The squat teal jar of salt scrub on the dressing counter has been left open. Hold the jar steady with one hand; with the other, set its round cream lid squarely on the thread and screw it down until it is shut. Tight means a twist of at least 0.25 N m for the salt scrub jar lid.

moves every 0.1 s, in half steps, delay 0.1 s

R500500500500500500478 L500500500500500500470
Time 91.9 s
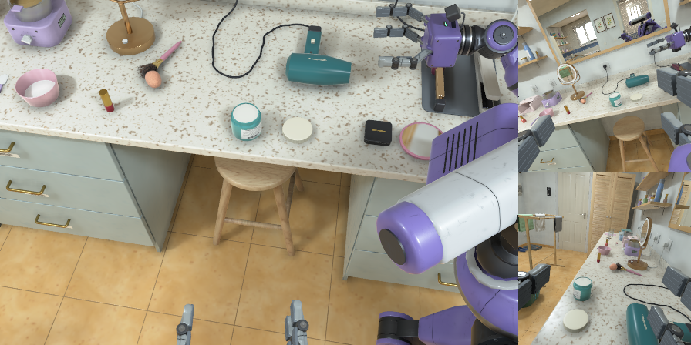C557 R561683456401507509509509599128e680704395 L492665304499507600599513500128e528734220

R488506500500496496500 L499508513500498500500
R470514499504492489500 L498518536501496498500
R454524499506488481500 L488530558502492497500
R443530500508484474500 L476536571501490498500
R435532498508482470500 L467540578501490498500
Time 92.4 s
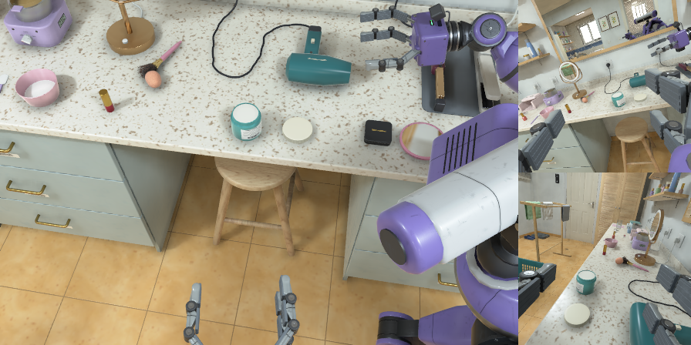C557 R554687456401517502503506600110e679699402 L491670313495506600599511504100e528736222

R430534497508482470500 L466544584504488498500e496528548
R430536497509482468500 L471546587504488498500e502534554
R430536497509480468500 L479546589502488497500e502530554
R428536498511480469500 L487546592502488497500e505530556
R428538498511482469500 L494548593501488498500e511534561
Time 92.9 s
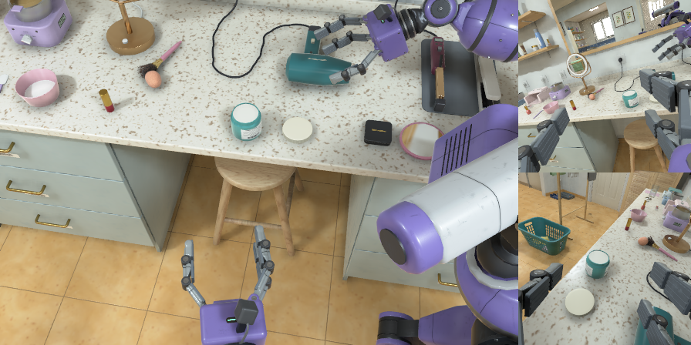C557 R535697456412545486484500599106e667679427 L483682337486504599599509514098e528744235

R427540495508482470500 L501548592501488498500e517536567
R427542495508482470500 L509548590502488497500
R428544494509484473500 L516548589502486497500
R431544491508486477500 L523546589504486498500
R440542492507488483500 L523546589504486498500
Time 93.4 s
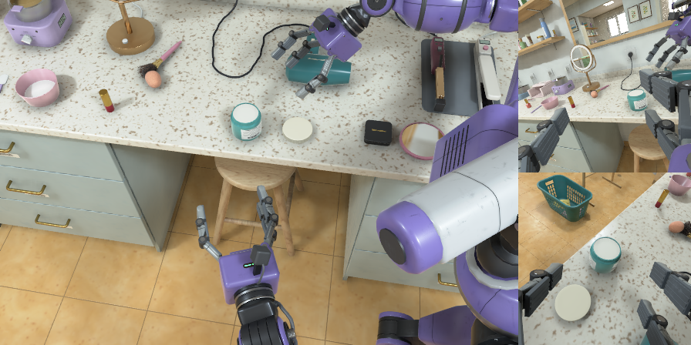C557 R514708455431568476467500594106e641662446 L486695362475503597597506525098e534753253

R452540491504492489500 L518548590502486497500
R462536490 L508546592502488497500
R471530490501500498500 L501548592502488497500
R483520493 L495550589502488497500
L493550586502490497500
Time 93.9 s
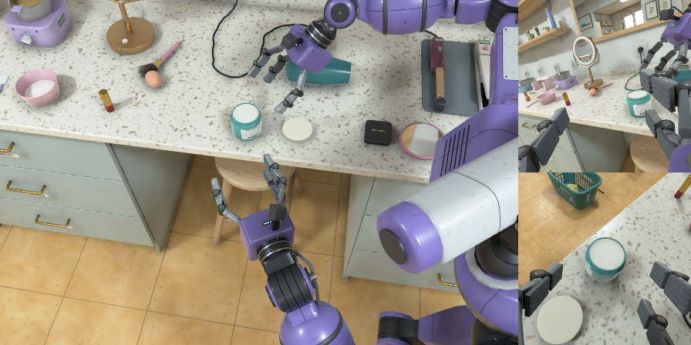C557 R503718452438574474462501592106e623658452 L489707387464501593593503536098e548761276

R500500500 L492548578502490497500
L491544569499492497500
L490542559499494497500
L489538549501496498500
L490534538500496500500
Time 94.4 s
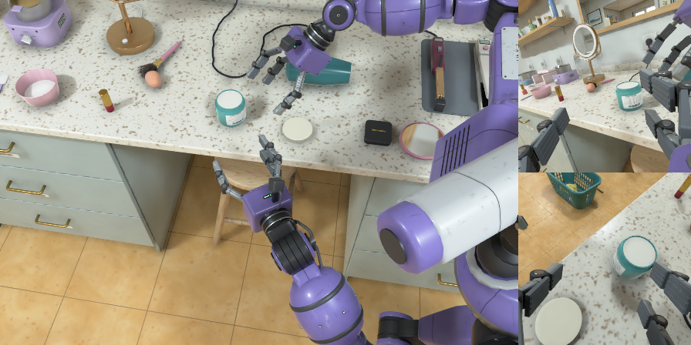C557 R503719452438574475462500593106e622658452 L487718405457501591591500543098e558761292

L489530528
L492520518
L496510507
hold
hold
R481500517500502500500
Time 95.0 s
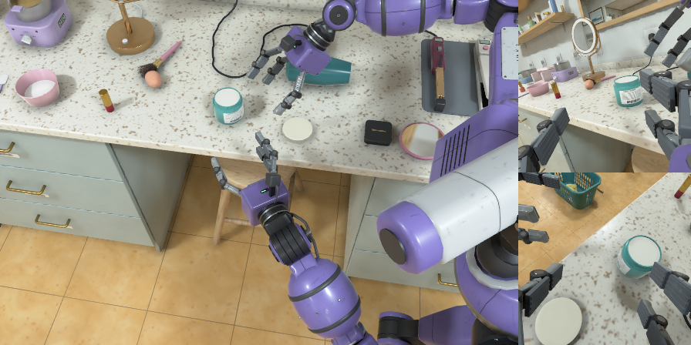C557 R503719452438574475462500593106e622658452 L485724412456501590590500544098e558760295

R461502536500506500500
R456502542500506500500
R459502541502506501500
R466502536502506501500
R474504526500506500500 L500500500
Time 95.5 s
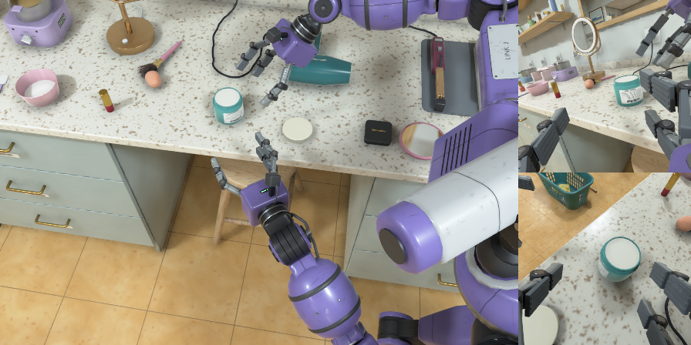C557 R495719460437574476465501594106e613657453 L485724412456501590590500544098e558760295

R485502514
hold
R500500500
hold
R498504499500500500492
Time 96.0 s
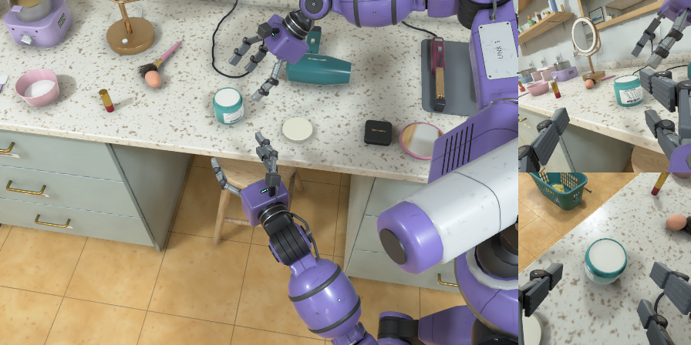C557 R491719464436574478468500595106e609656454 L485724411456501590590500544098e558760295

R489516496
R476528493
R467536489
R466540488
R469536489
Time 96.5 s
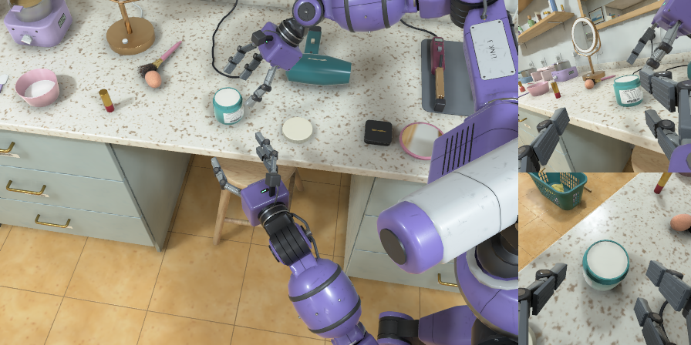C557 R486725463437574478468501595098e603655454 L485724412456501590590500544098e558760295

R473532491
R479526493
R482520495
R490512497
hold
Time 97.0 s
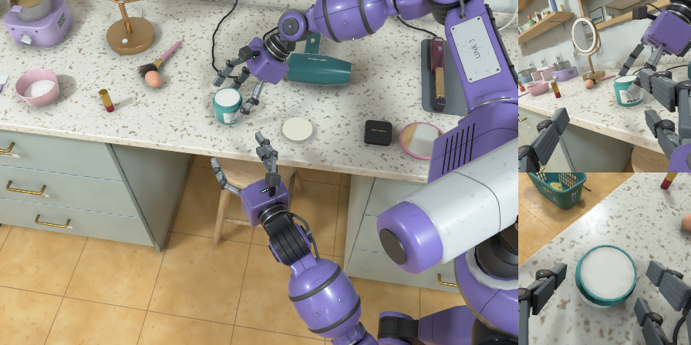C557 R479733461436574478468501595098e592652453 L485724412456501590590500544098e558760295

R500500500
R500500500502502501462
hold
R500500500500500500500
hold
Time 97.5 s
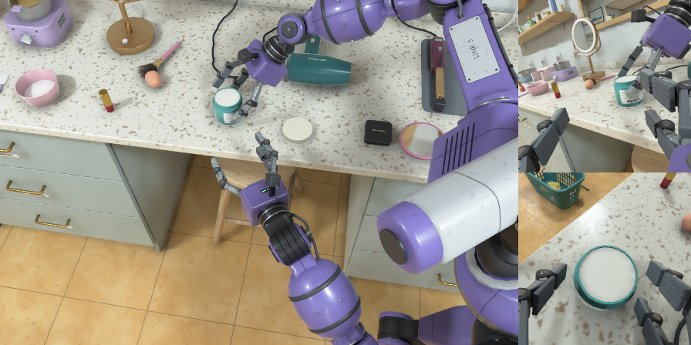C557 R479734461436574479469500595098e592652453 L485724411456501590590500544098e558760295

hold
hold
hold
hold
hold
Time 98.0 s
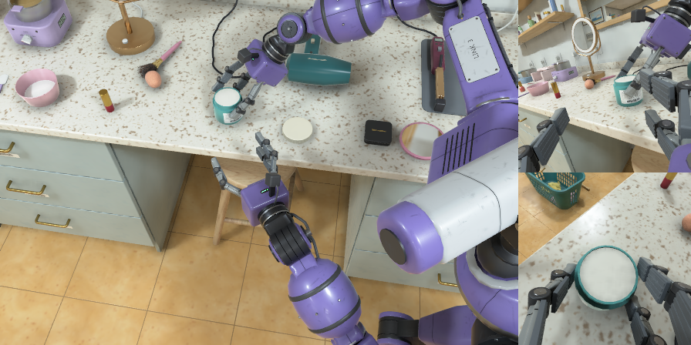C557 R479734460436574479469500595073e591652453 L485724412456501590590500544098e558760295

hold
R498474496500502500500
R494450490500504500500
R485436478500504500500
R478436465500506500500
R473448459500506500500
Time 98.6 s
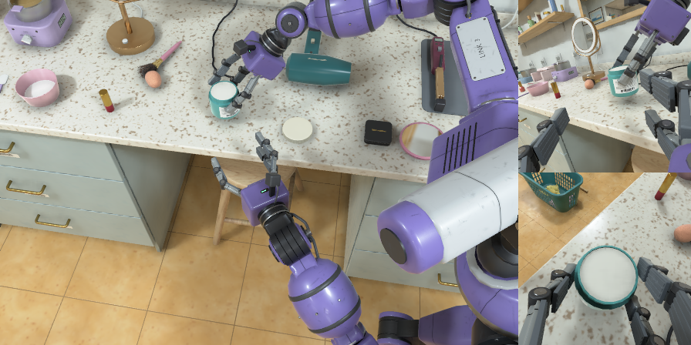C557 R476724457436574481472500596073e595653453 L485724412456501590590500544098e558760295

R472462456499504502500
R474470460499502502500
R479476468500502500500
R488486480
R497496494499500502500
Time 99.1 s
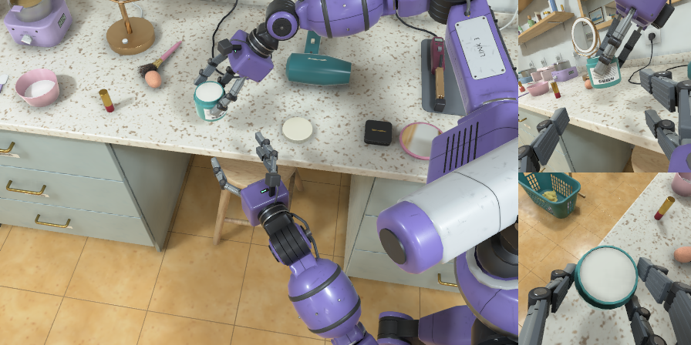C557 R470715447436575483475500597073e592651453 L485724412456501590590500544098e558760295

hold
hold
L491500520500500500496
L480500539
L471498555
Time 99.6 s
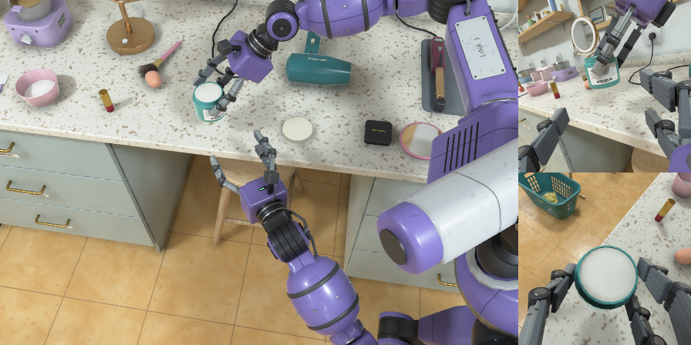C557 R470715447435574483475500597073e592651453 L483724414456501590590500544098e557759297

L466500564
L467500566
L467500566
L470500561
L471500555
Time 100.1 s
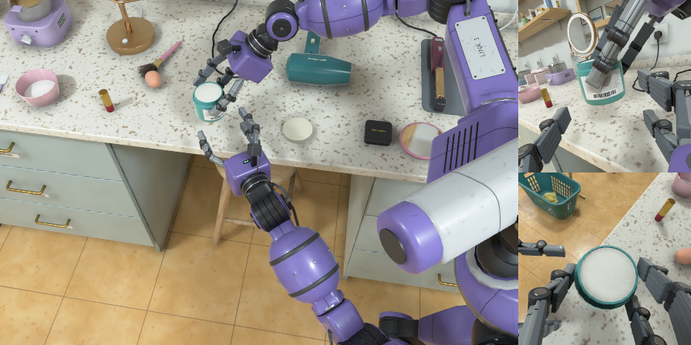C557 R470715447435574483475500597073e592651452 L475725432456501590590500544094e548751309

L475500548
L479500541
L483500534
L487498527
L494500515
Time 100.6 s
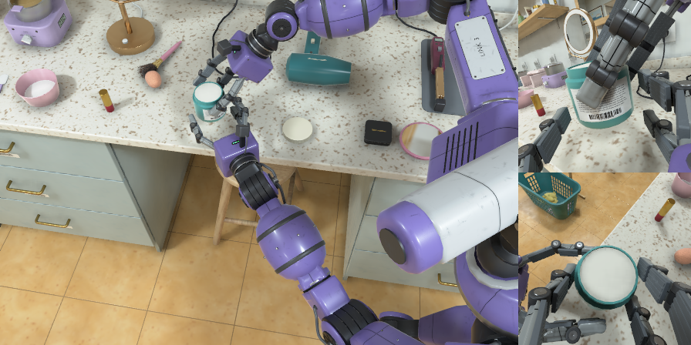C557 R470715447435574483475500597073e592651452 L469725444456501590590500544094e541742318

L498500503
hold
L500498500500500500466
L500500500
hold
hold
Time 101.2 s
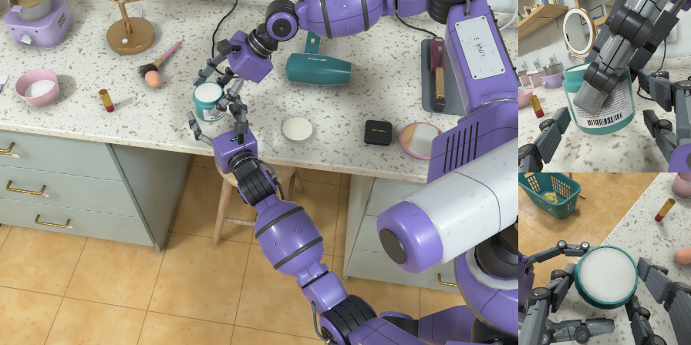C557 R470715447435574483475500597073e592651452 L468725445456501590590500544094e540741320

hold
hold
hold
hold
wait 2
R500500500500500500514
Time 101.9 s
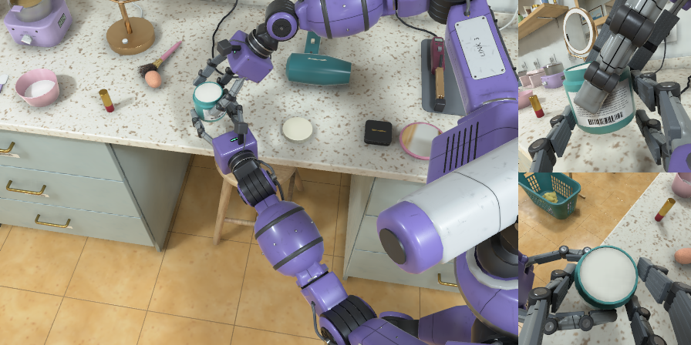C557 R470715447435574483475500597073e592651452 L468725445456501590590501544075e540741320

hold
hold
hold
hold
hold
R511490501
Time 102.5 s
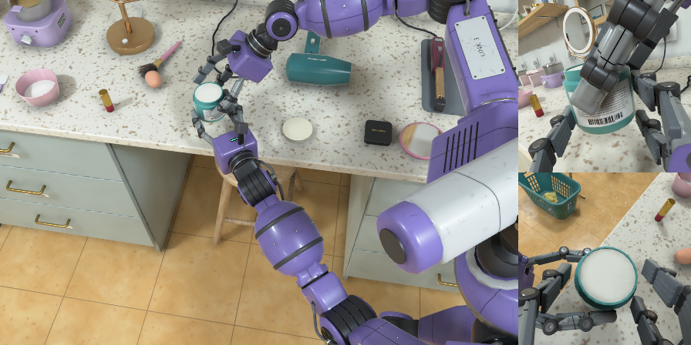C557 R470715447435574483475500597087e592651452 L468725445456501590590500544075e540741320

R527472506
R545458509502498497500e547514506
R565456507506490490500e551510503
R572470502512484484512
R569490495515480478500
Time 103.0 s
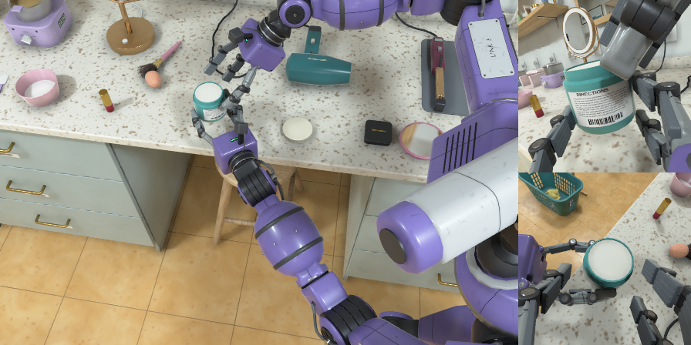C557 R479707449438577483472499596088e601653453 L468725445456501590590500544075e540741320

R561504493515476474500
R558510491515476474500
R556514490516476475500
R557516489516476475500
R557520489515476474500
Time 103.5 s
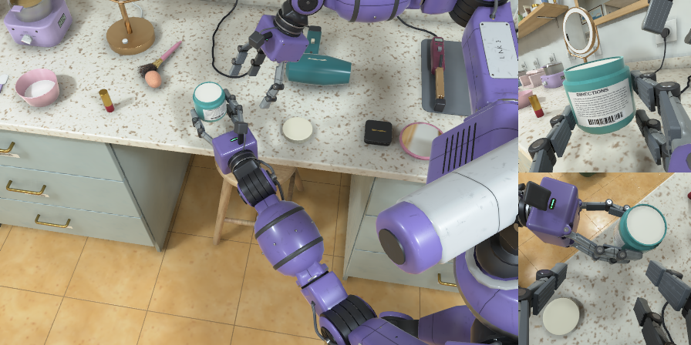C557 R496707447459590485453494588100e606655454 L468725445456501590590500544075e540741320

R557528493516476472500
R554538494515476474500
R551548495514476476500
R549556495514478476500
R543560497514482480500
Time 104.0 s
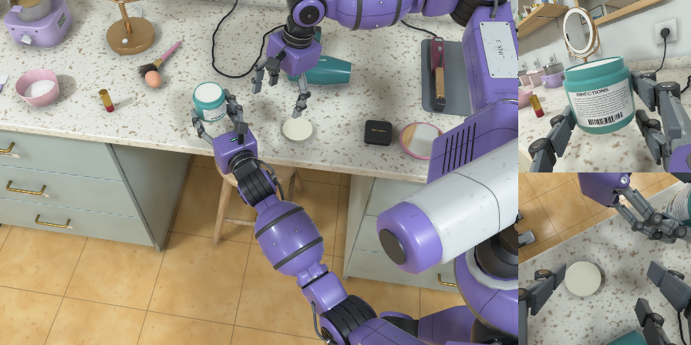C557 R511716445484598491433495574099e605654454 L468725445456501590590500544075e540741320

R536556497512484484500
R532548500509486484500
R523534499506468490500
R510514499505432496500e498494499
R503502499501406498500e498494499
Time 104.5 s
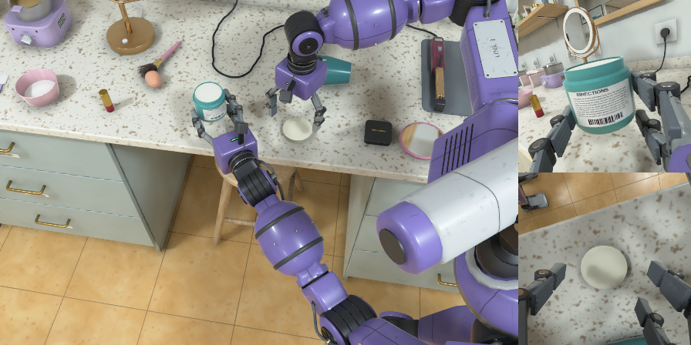C557 R520730444500600500419500559100e603654453 L468725445456501590590500544075e540741320

R501500498500398500500
R498500499500396500500
R500498500500396500500
R500498500500398500500
R500500500500398500500e498496499
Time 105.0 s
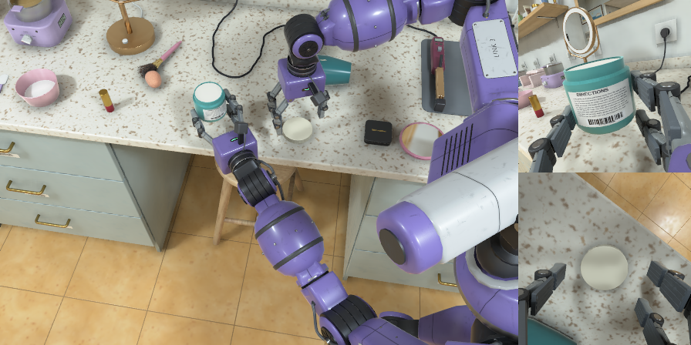C557 R520730444500600500405500469099e603654453 L468725445456501590590500544075e540741320

R500500500500398500500
R500500500500398500500
R500500500500396500500
R500500500500396500500
R500500500500398500500
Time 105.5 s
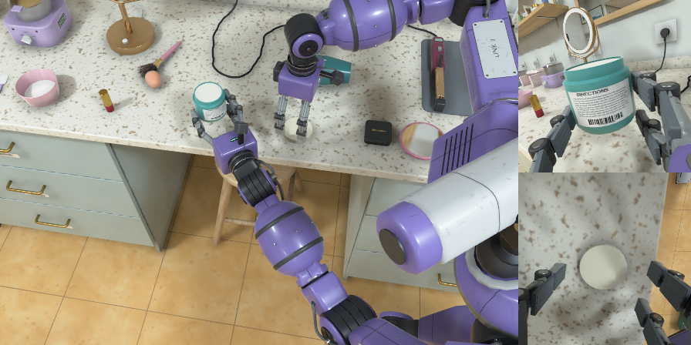C557 R520730444500600500473500404099e603654454 L468725445456501590590500544075e540741320

R500500500500398500500e498496499
R500500500500398500500
R500500500500398500500
R500498500500396500500
R500500500500396500500
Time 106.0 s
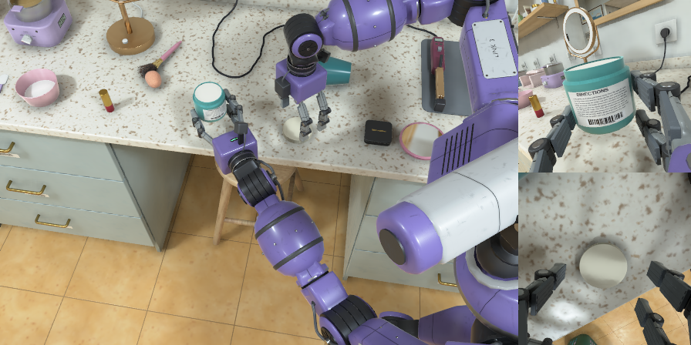C557 R520730444500600500565500424099e603654454 L468725445456501590590500544075e540741320

R501500498499422502500
R501500498499464502500
R502500501500490500500
R500500500
hold
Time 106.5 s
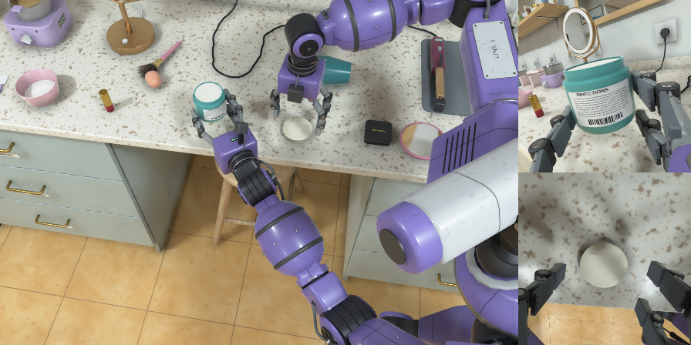C557 R521730444500600500596500471099e603655454 L468725445456501590590500544075e540741320

R499512502500502500494
R497534505
R497546505
R498544503
R499530502
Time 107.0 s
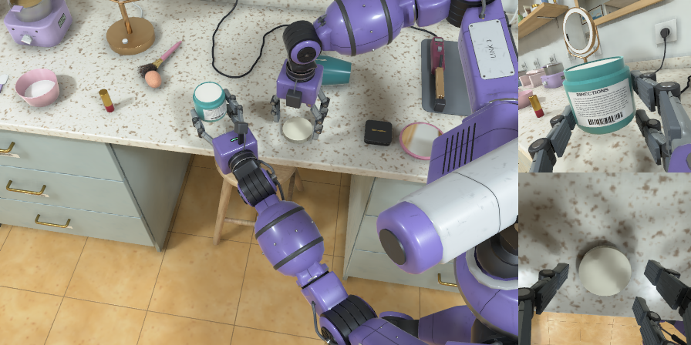C557 R520736445500600500595499470093e601654454 L468725445456501590590500544075e540741320

hold
hold
R501498498502500501464
hold
R500500500500500500500
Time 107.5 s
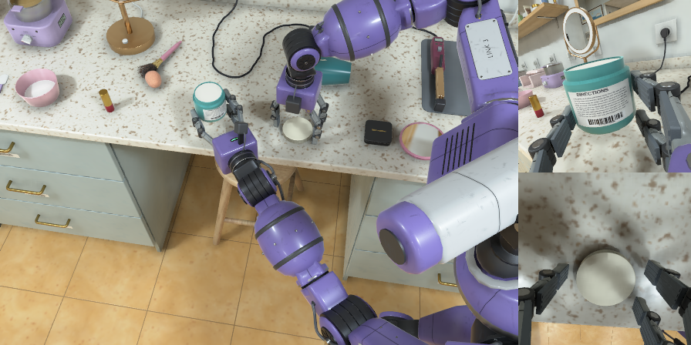C557 R520740445500600500595500470094e600654454 L468725445456501590590500544075e540741320

hold
hold
hold
hold
hold
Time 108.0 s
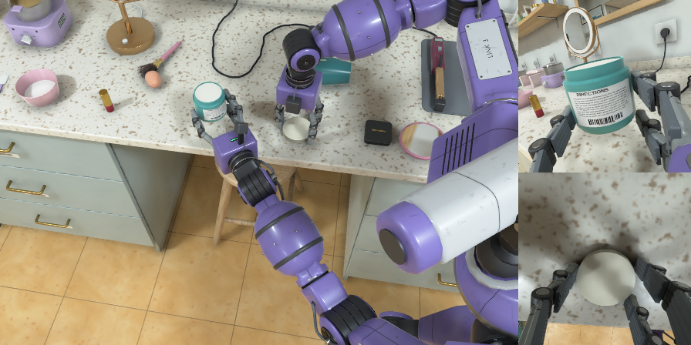C557 R520740445500600500595500470070e600654454 L468725445456501590590500544075e540741320

R494476499500492500500
R485450498500482500500
R479430500500474500500e490488497
R474420501500470500500
R472414500500466500500
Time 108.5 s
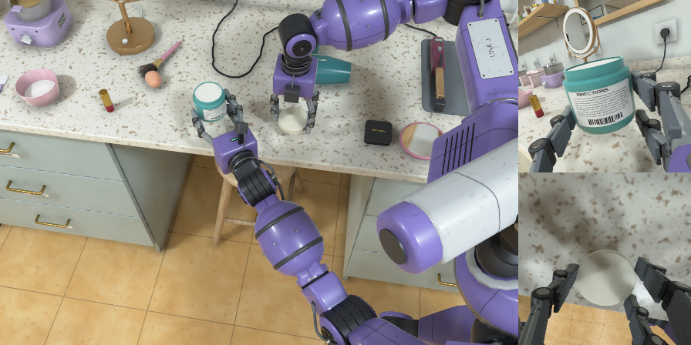C557 R516729445500600500599500485070e600653453 L468725445456501590590500544075e540741320

R467408497500464500500
R464412498501464498500
R461422501501464498500
R453438501500464500500
R447452500500464500500
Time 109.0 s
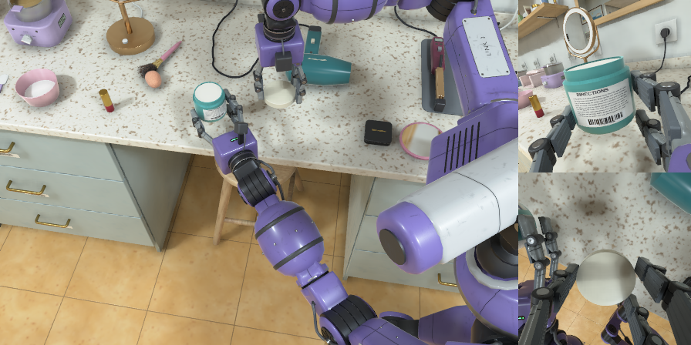C557 R507706445500600500598500519070e592649452 L468725445456501590590500544075e540741320

R440464501502464501500
R436474500502464501500
R433484501500464500500
R430492502502464501500
R428498501501466503500
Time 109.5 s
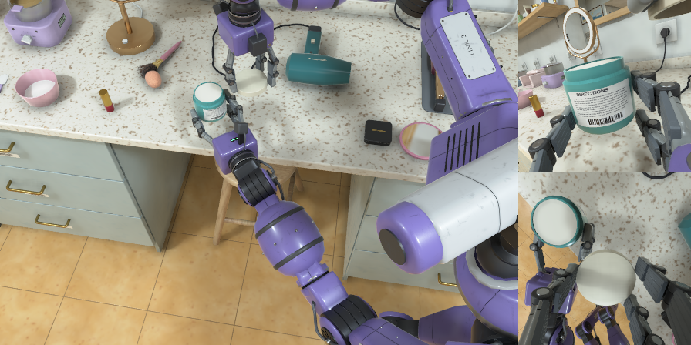C557 R490698446501600499586500551070e575642446 L468725445456501590590500544075e540741320

R433500501501468503500
R440504501502470501500
R444506501502474501500e445506471
R452510500501478503500
R461516501501480503500
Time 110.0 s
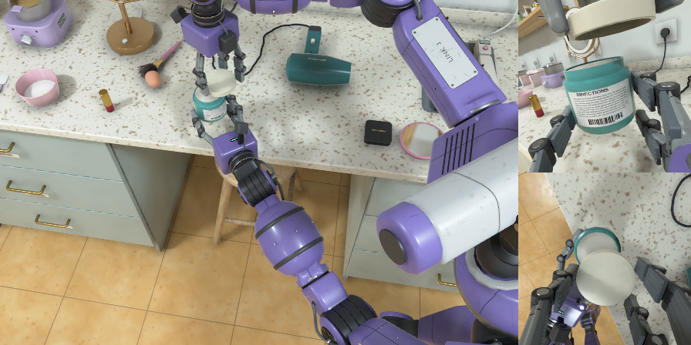C557 R473699446501600499568500573070e557639438 L468725445456501590590500544075e540741320

R471522502502486501500
R483524502500492500500
R493518501
hold
R501500498502500501500
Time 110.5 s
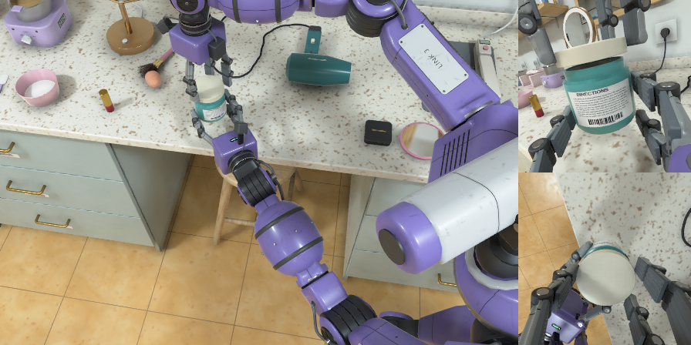C557 R467704446500600499561500579070e550642434 L468725445456501590590500544075e540741320

R501498498 Le495498497
hold
hold
R502502501
R501504503
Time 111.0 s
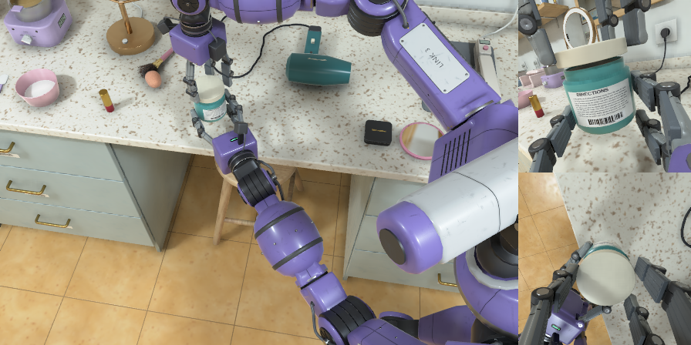C557 R467704446500600500561500579070e551642434 L468725445456501590590500544075e540741320

R499506502
R500510500
R501512498
R500512500
R500508500
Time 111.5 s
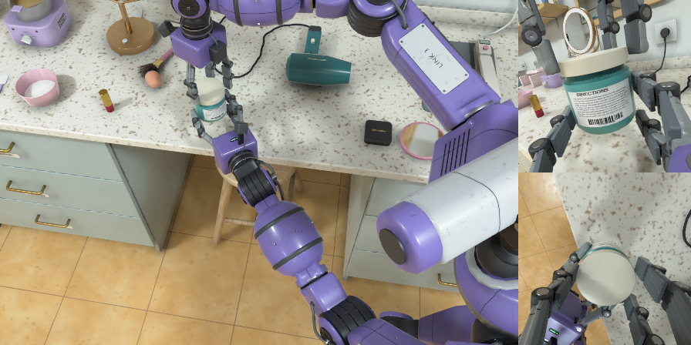C557 R467706446500600500561500579070e551642434 L468725445456501590590501544075e540741320

hold
hold
hold
R502500501500526500500
R500502500500558500500
R499502502500582500500
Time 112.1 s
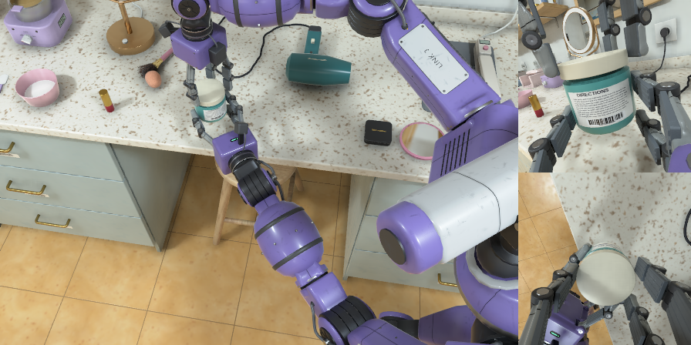C557 R467707447500600500567500575070e551642434 L468725445456501590590501544074e539741319

R499502502500598500500
R501502503500606500500
R502502501500608500500
R502502501500608500500
R500502500500608500500
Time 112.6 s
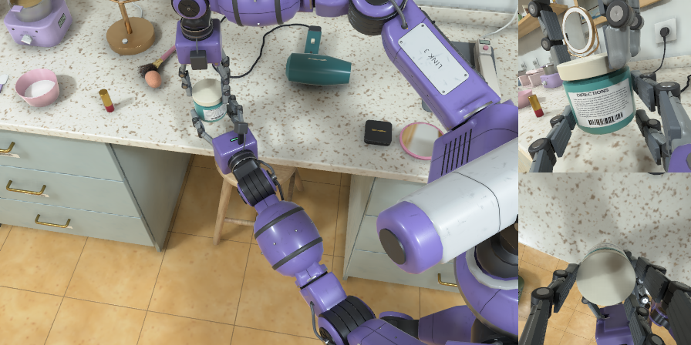C557 R467707447500600500600500493070e550641434 L468725445456501590590501544074e539741320

R500502500498608499500e498502499
R502502501498608499500
R503502502500608500500
R502502501500608500500
R503502499500608500500
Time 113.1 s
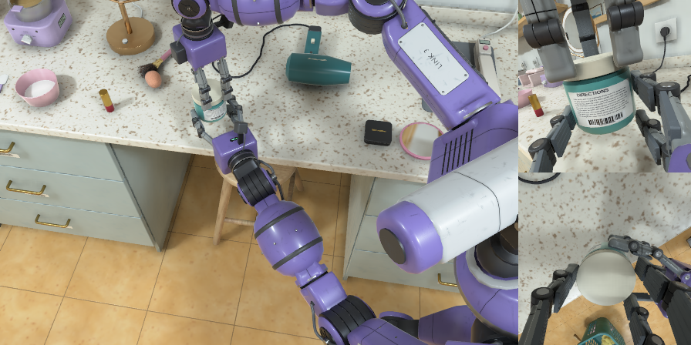C557 R467707447500600500546500411070e550640433 L468725445456502590590500544074e540741320

R501502498500608500500
R503502499500608500500
R502502501497608501500
R503502499499608502500
R501502498500608500500
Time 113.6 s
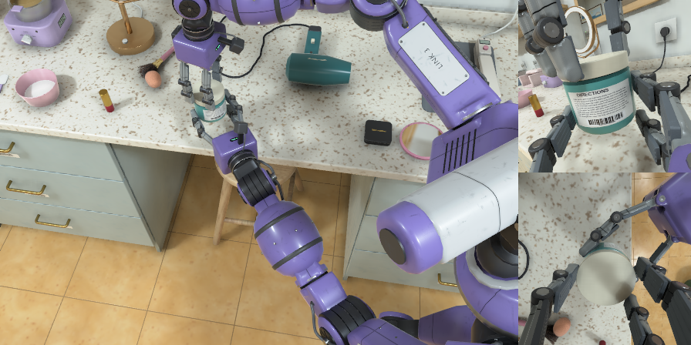C557 R468707447500600500448500415070e550637432 L468725445456502590590501544074e539741320

R501502498500608500500
R501502498499608502500
R501502498499608502500
R501504498499606502500
R498504499500594500500
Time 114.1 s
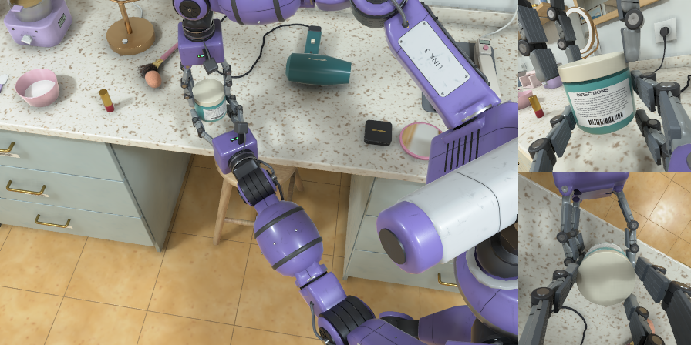C557 R468707447500600500400500500070e550635430 L468725445456501590590501544074e539741319

R498502499500578500500e498502499
R500502500499560502500
R502504501499544502500
R500502500499534502500e503506506
R500502500500528500500
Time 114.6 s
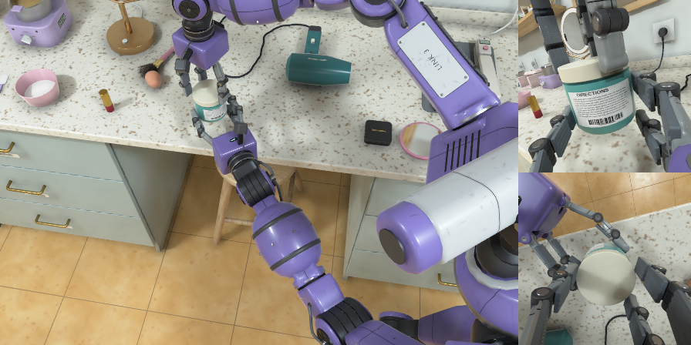C557 R468707447500600500421500561070e550634430 L468725445457501590590501543074e538741319

R497504501502520501500
hold
hold
L500496500501494498520
R500502500
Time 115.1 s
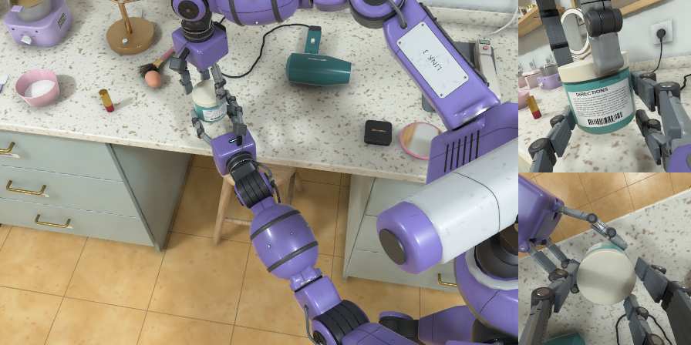C557 R468708446501600500428501569070e549635430 L468725445459501591591501541074e536741317

hold
hold
hold
L500504500498496499500
L502504497498498499511
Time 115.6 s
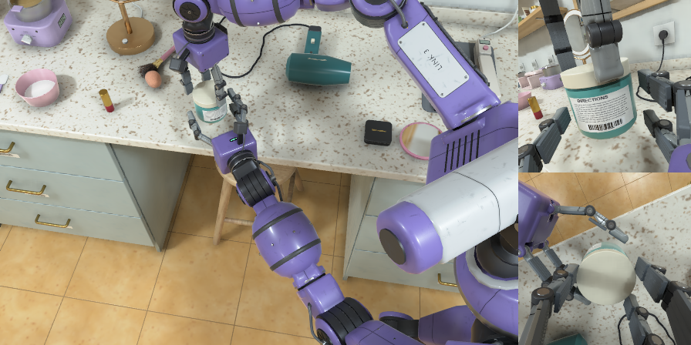C557 R468708447500600500430500571070e550635430 L468724445457500590590500543095e538741319

L515502474
L526500446
L538500425
R504498500 L543498416500502500500
R520508509500492500500 L544496414497506498500e521544427
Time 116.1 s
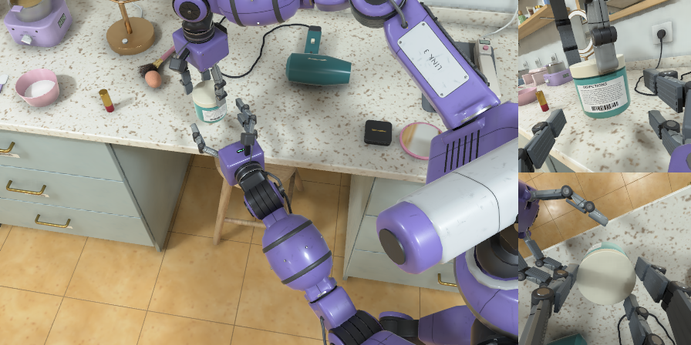C557 R468708446500600500430500571070e550635430 L473724435456501590590500544106e546749313

R540518518500484500500 L543492419495510497500
R552528525499482502500 L541490427494514499500
R552534525497482501500 L538490437492514498500
R543540517498484499500 L530492446493514496500
R530544512501488498500 L526492455493512496500
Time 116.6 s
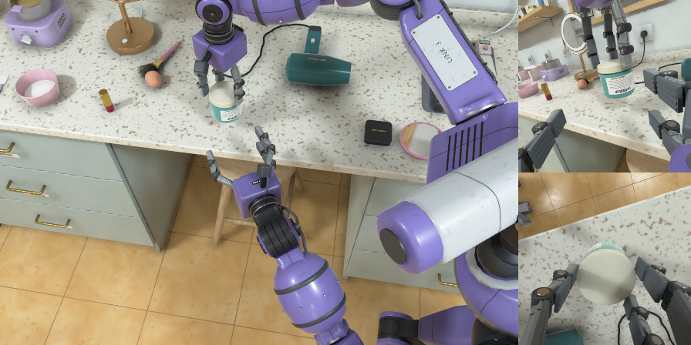C557 R478714451499600500421500561070e560636438 L484722413463507593593500537106e549758294

R517542507501494498500 L516496472
R507536504 L507500492498504499500
R502526501 L502502501
R500518500
R501508498
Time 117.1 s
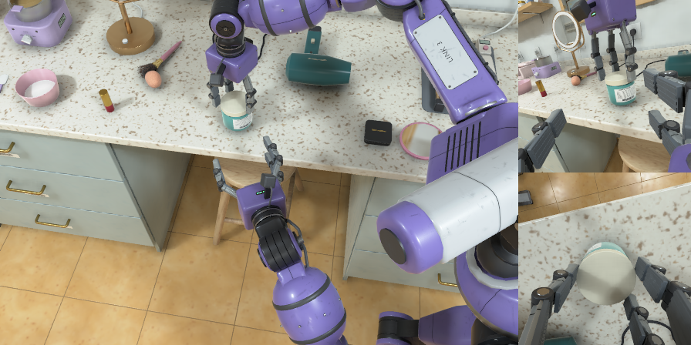C557 R483725453500600500418500557070e562639440 L487721407469511594595500531106e546758288

hold
hold
hold
R500502500500498500520
hold
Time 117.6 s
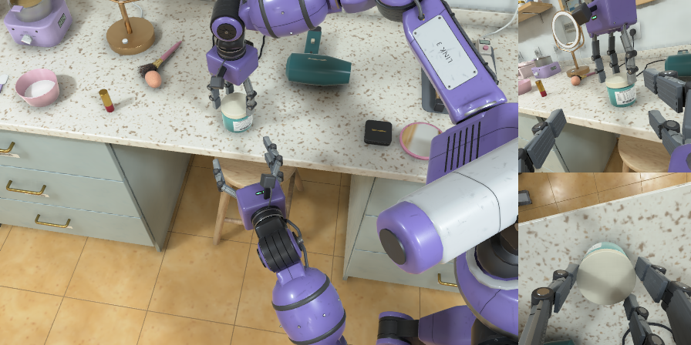C557 R483726453500600500418500557070e562639440 L487721407469511594595500531106e546758288

hold
hold
hold
hold
hold
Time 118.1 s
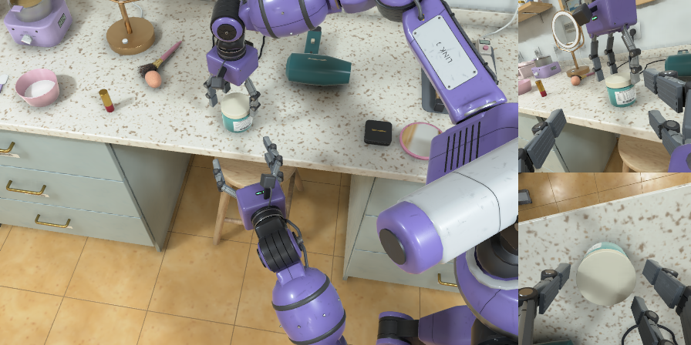C557 R483726453500600500417500556090e562639440 L487721407469511594595500531106e546758288

hold
R500486500499500502520
R503462499501498503500
R512444500504494509500
R522440498507490520500
R530446496509486526500
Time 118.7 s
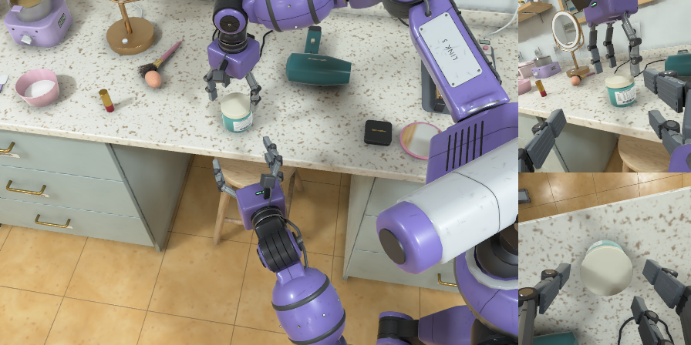C557 R484719453496600501416496555090e568638442 L487721407469511595595500531106e546758288

R532456495508484527500
R532466495509482528500
R532470495508482530500
R531470497508484530500e584582522
R530472496508484527500e574570512
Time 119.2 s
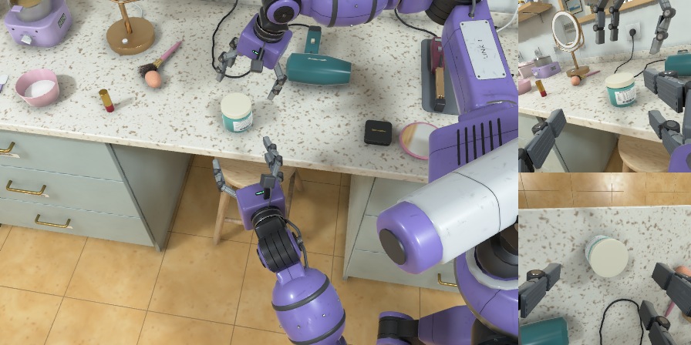C557 R492707451469595508414468540110e595655454 L487721407469511595595500531106e546758288

R528474495510486524500e563566506
R523474497508488523500
R522480498505488519500
R519484499505490516500
R513488498503494511500
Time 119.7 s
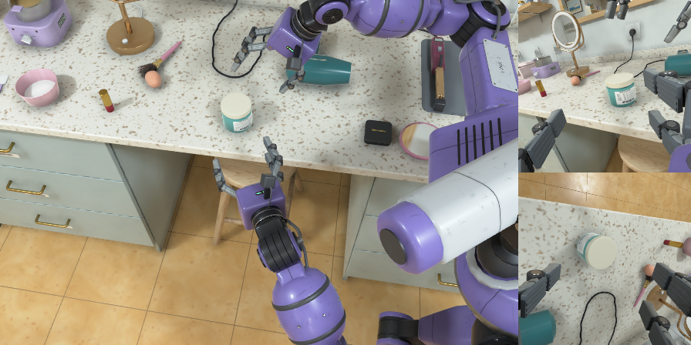C557 R499700450446584509420446525110e612673455 L488721407469511595595500531106e546758288

R505494498502496504500
hold
hold
hold
hold
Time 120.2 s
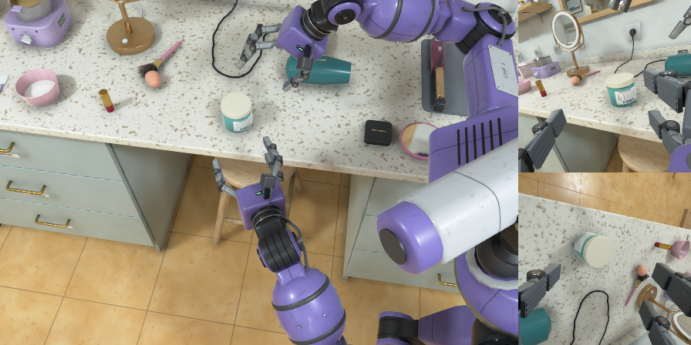C557 R501698450442581509422442521110e615677454 L487721407469511595595500531106e546758288

hold
hold
hold
hold
hold
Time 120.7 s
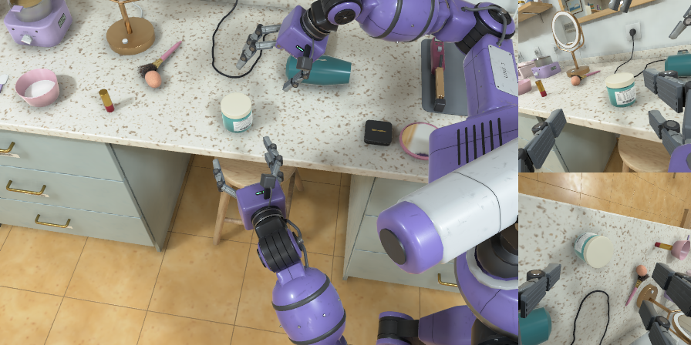C557 R501698450442581509422442521110e615677454 L488721407469511594595500531106e546758288

hold
hold
hold
hold
hold
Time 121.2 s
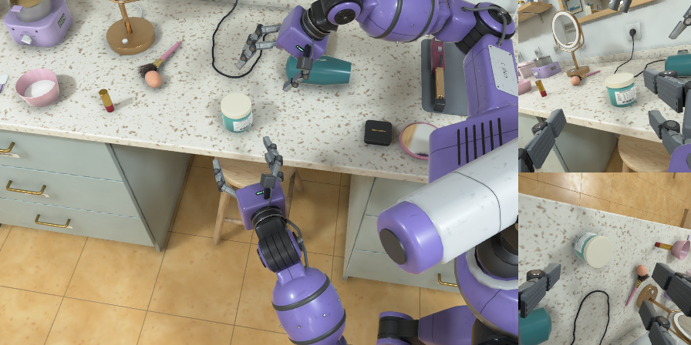C557 R501698450442581509422442521110e615677454 L488721407469511594595500531106e546758288

done
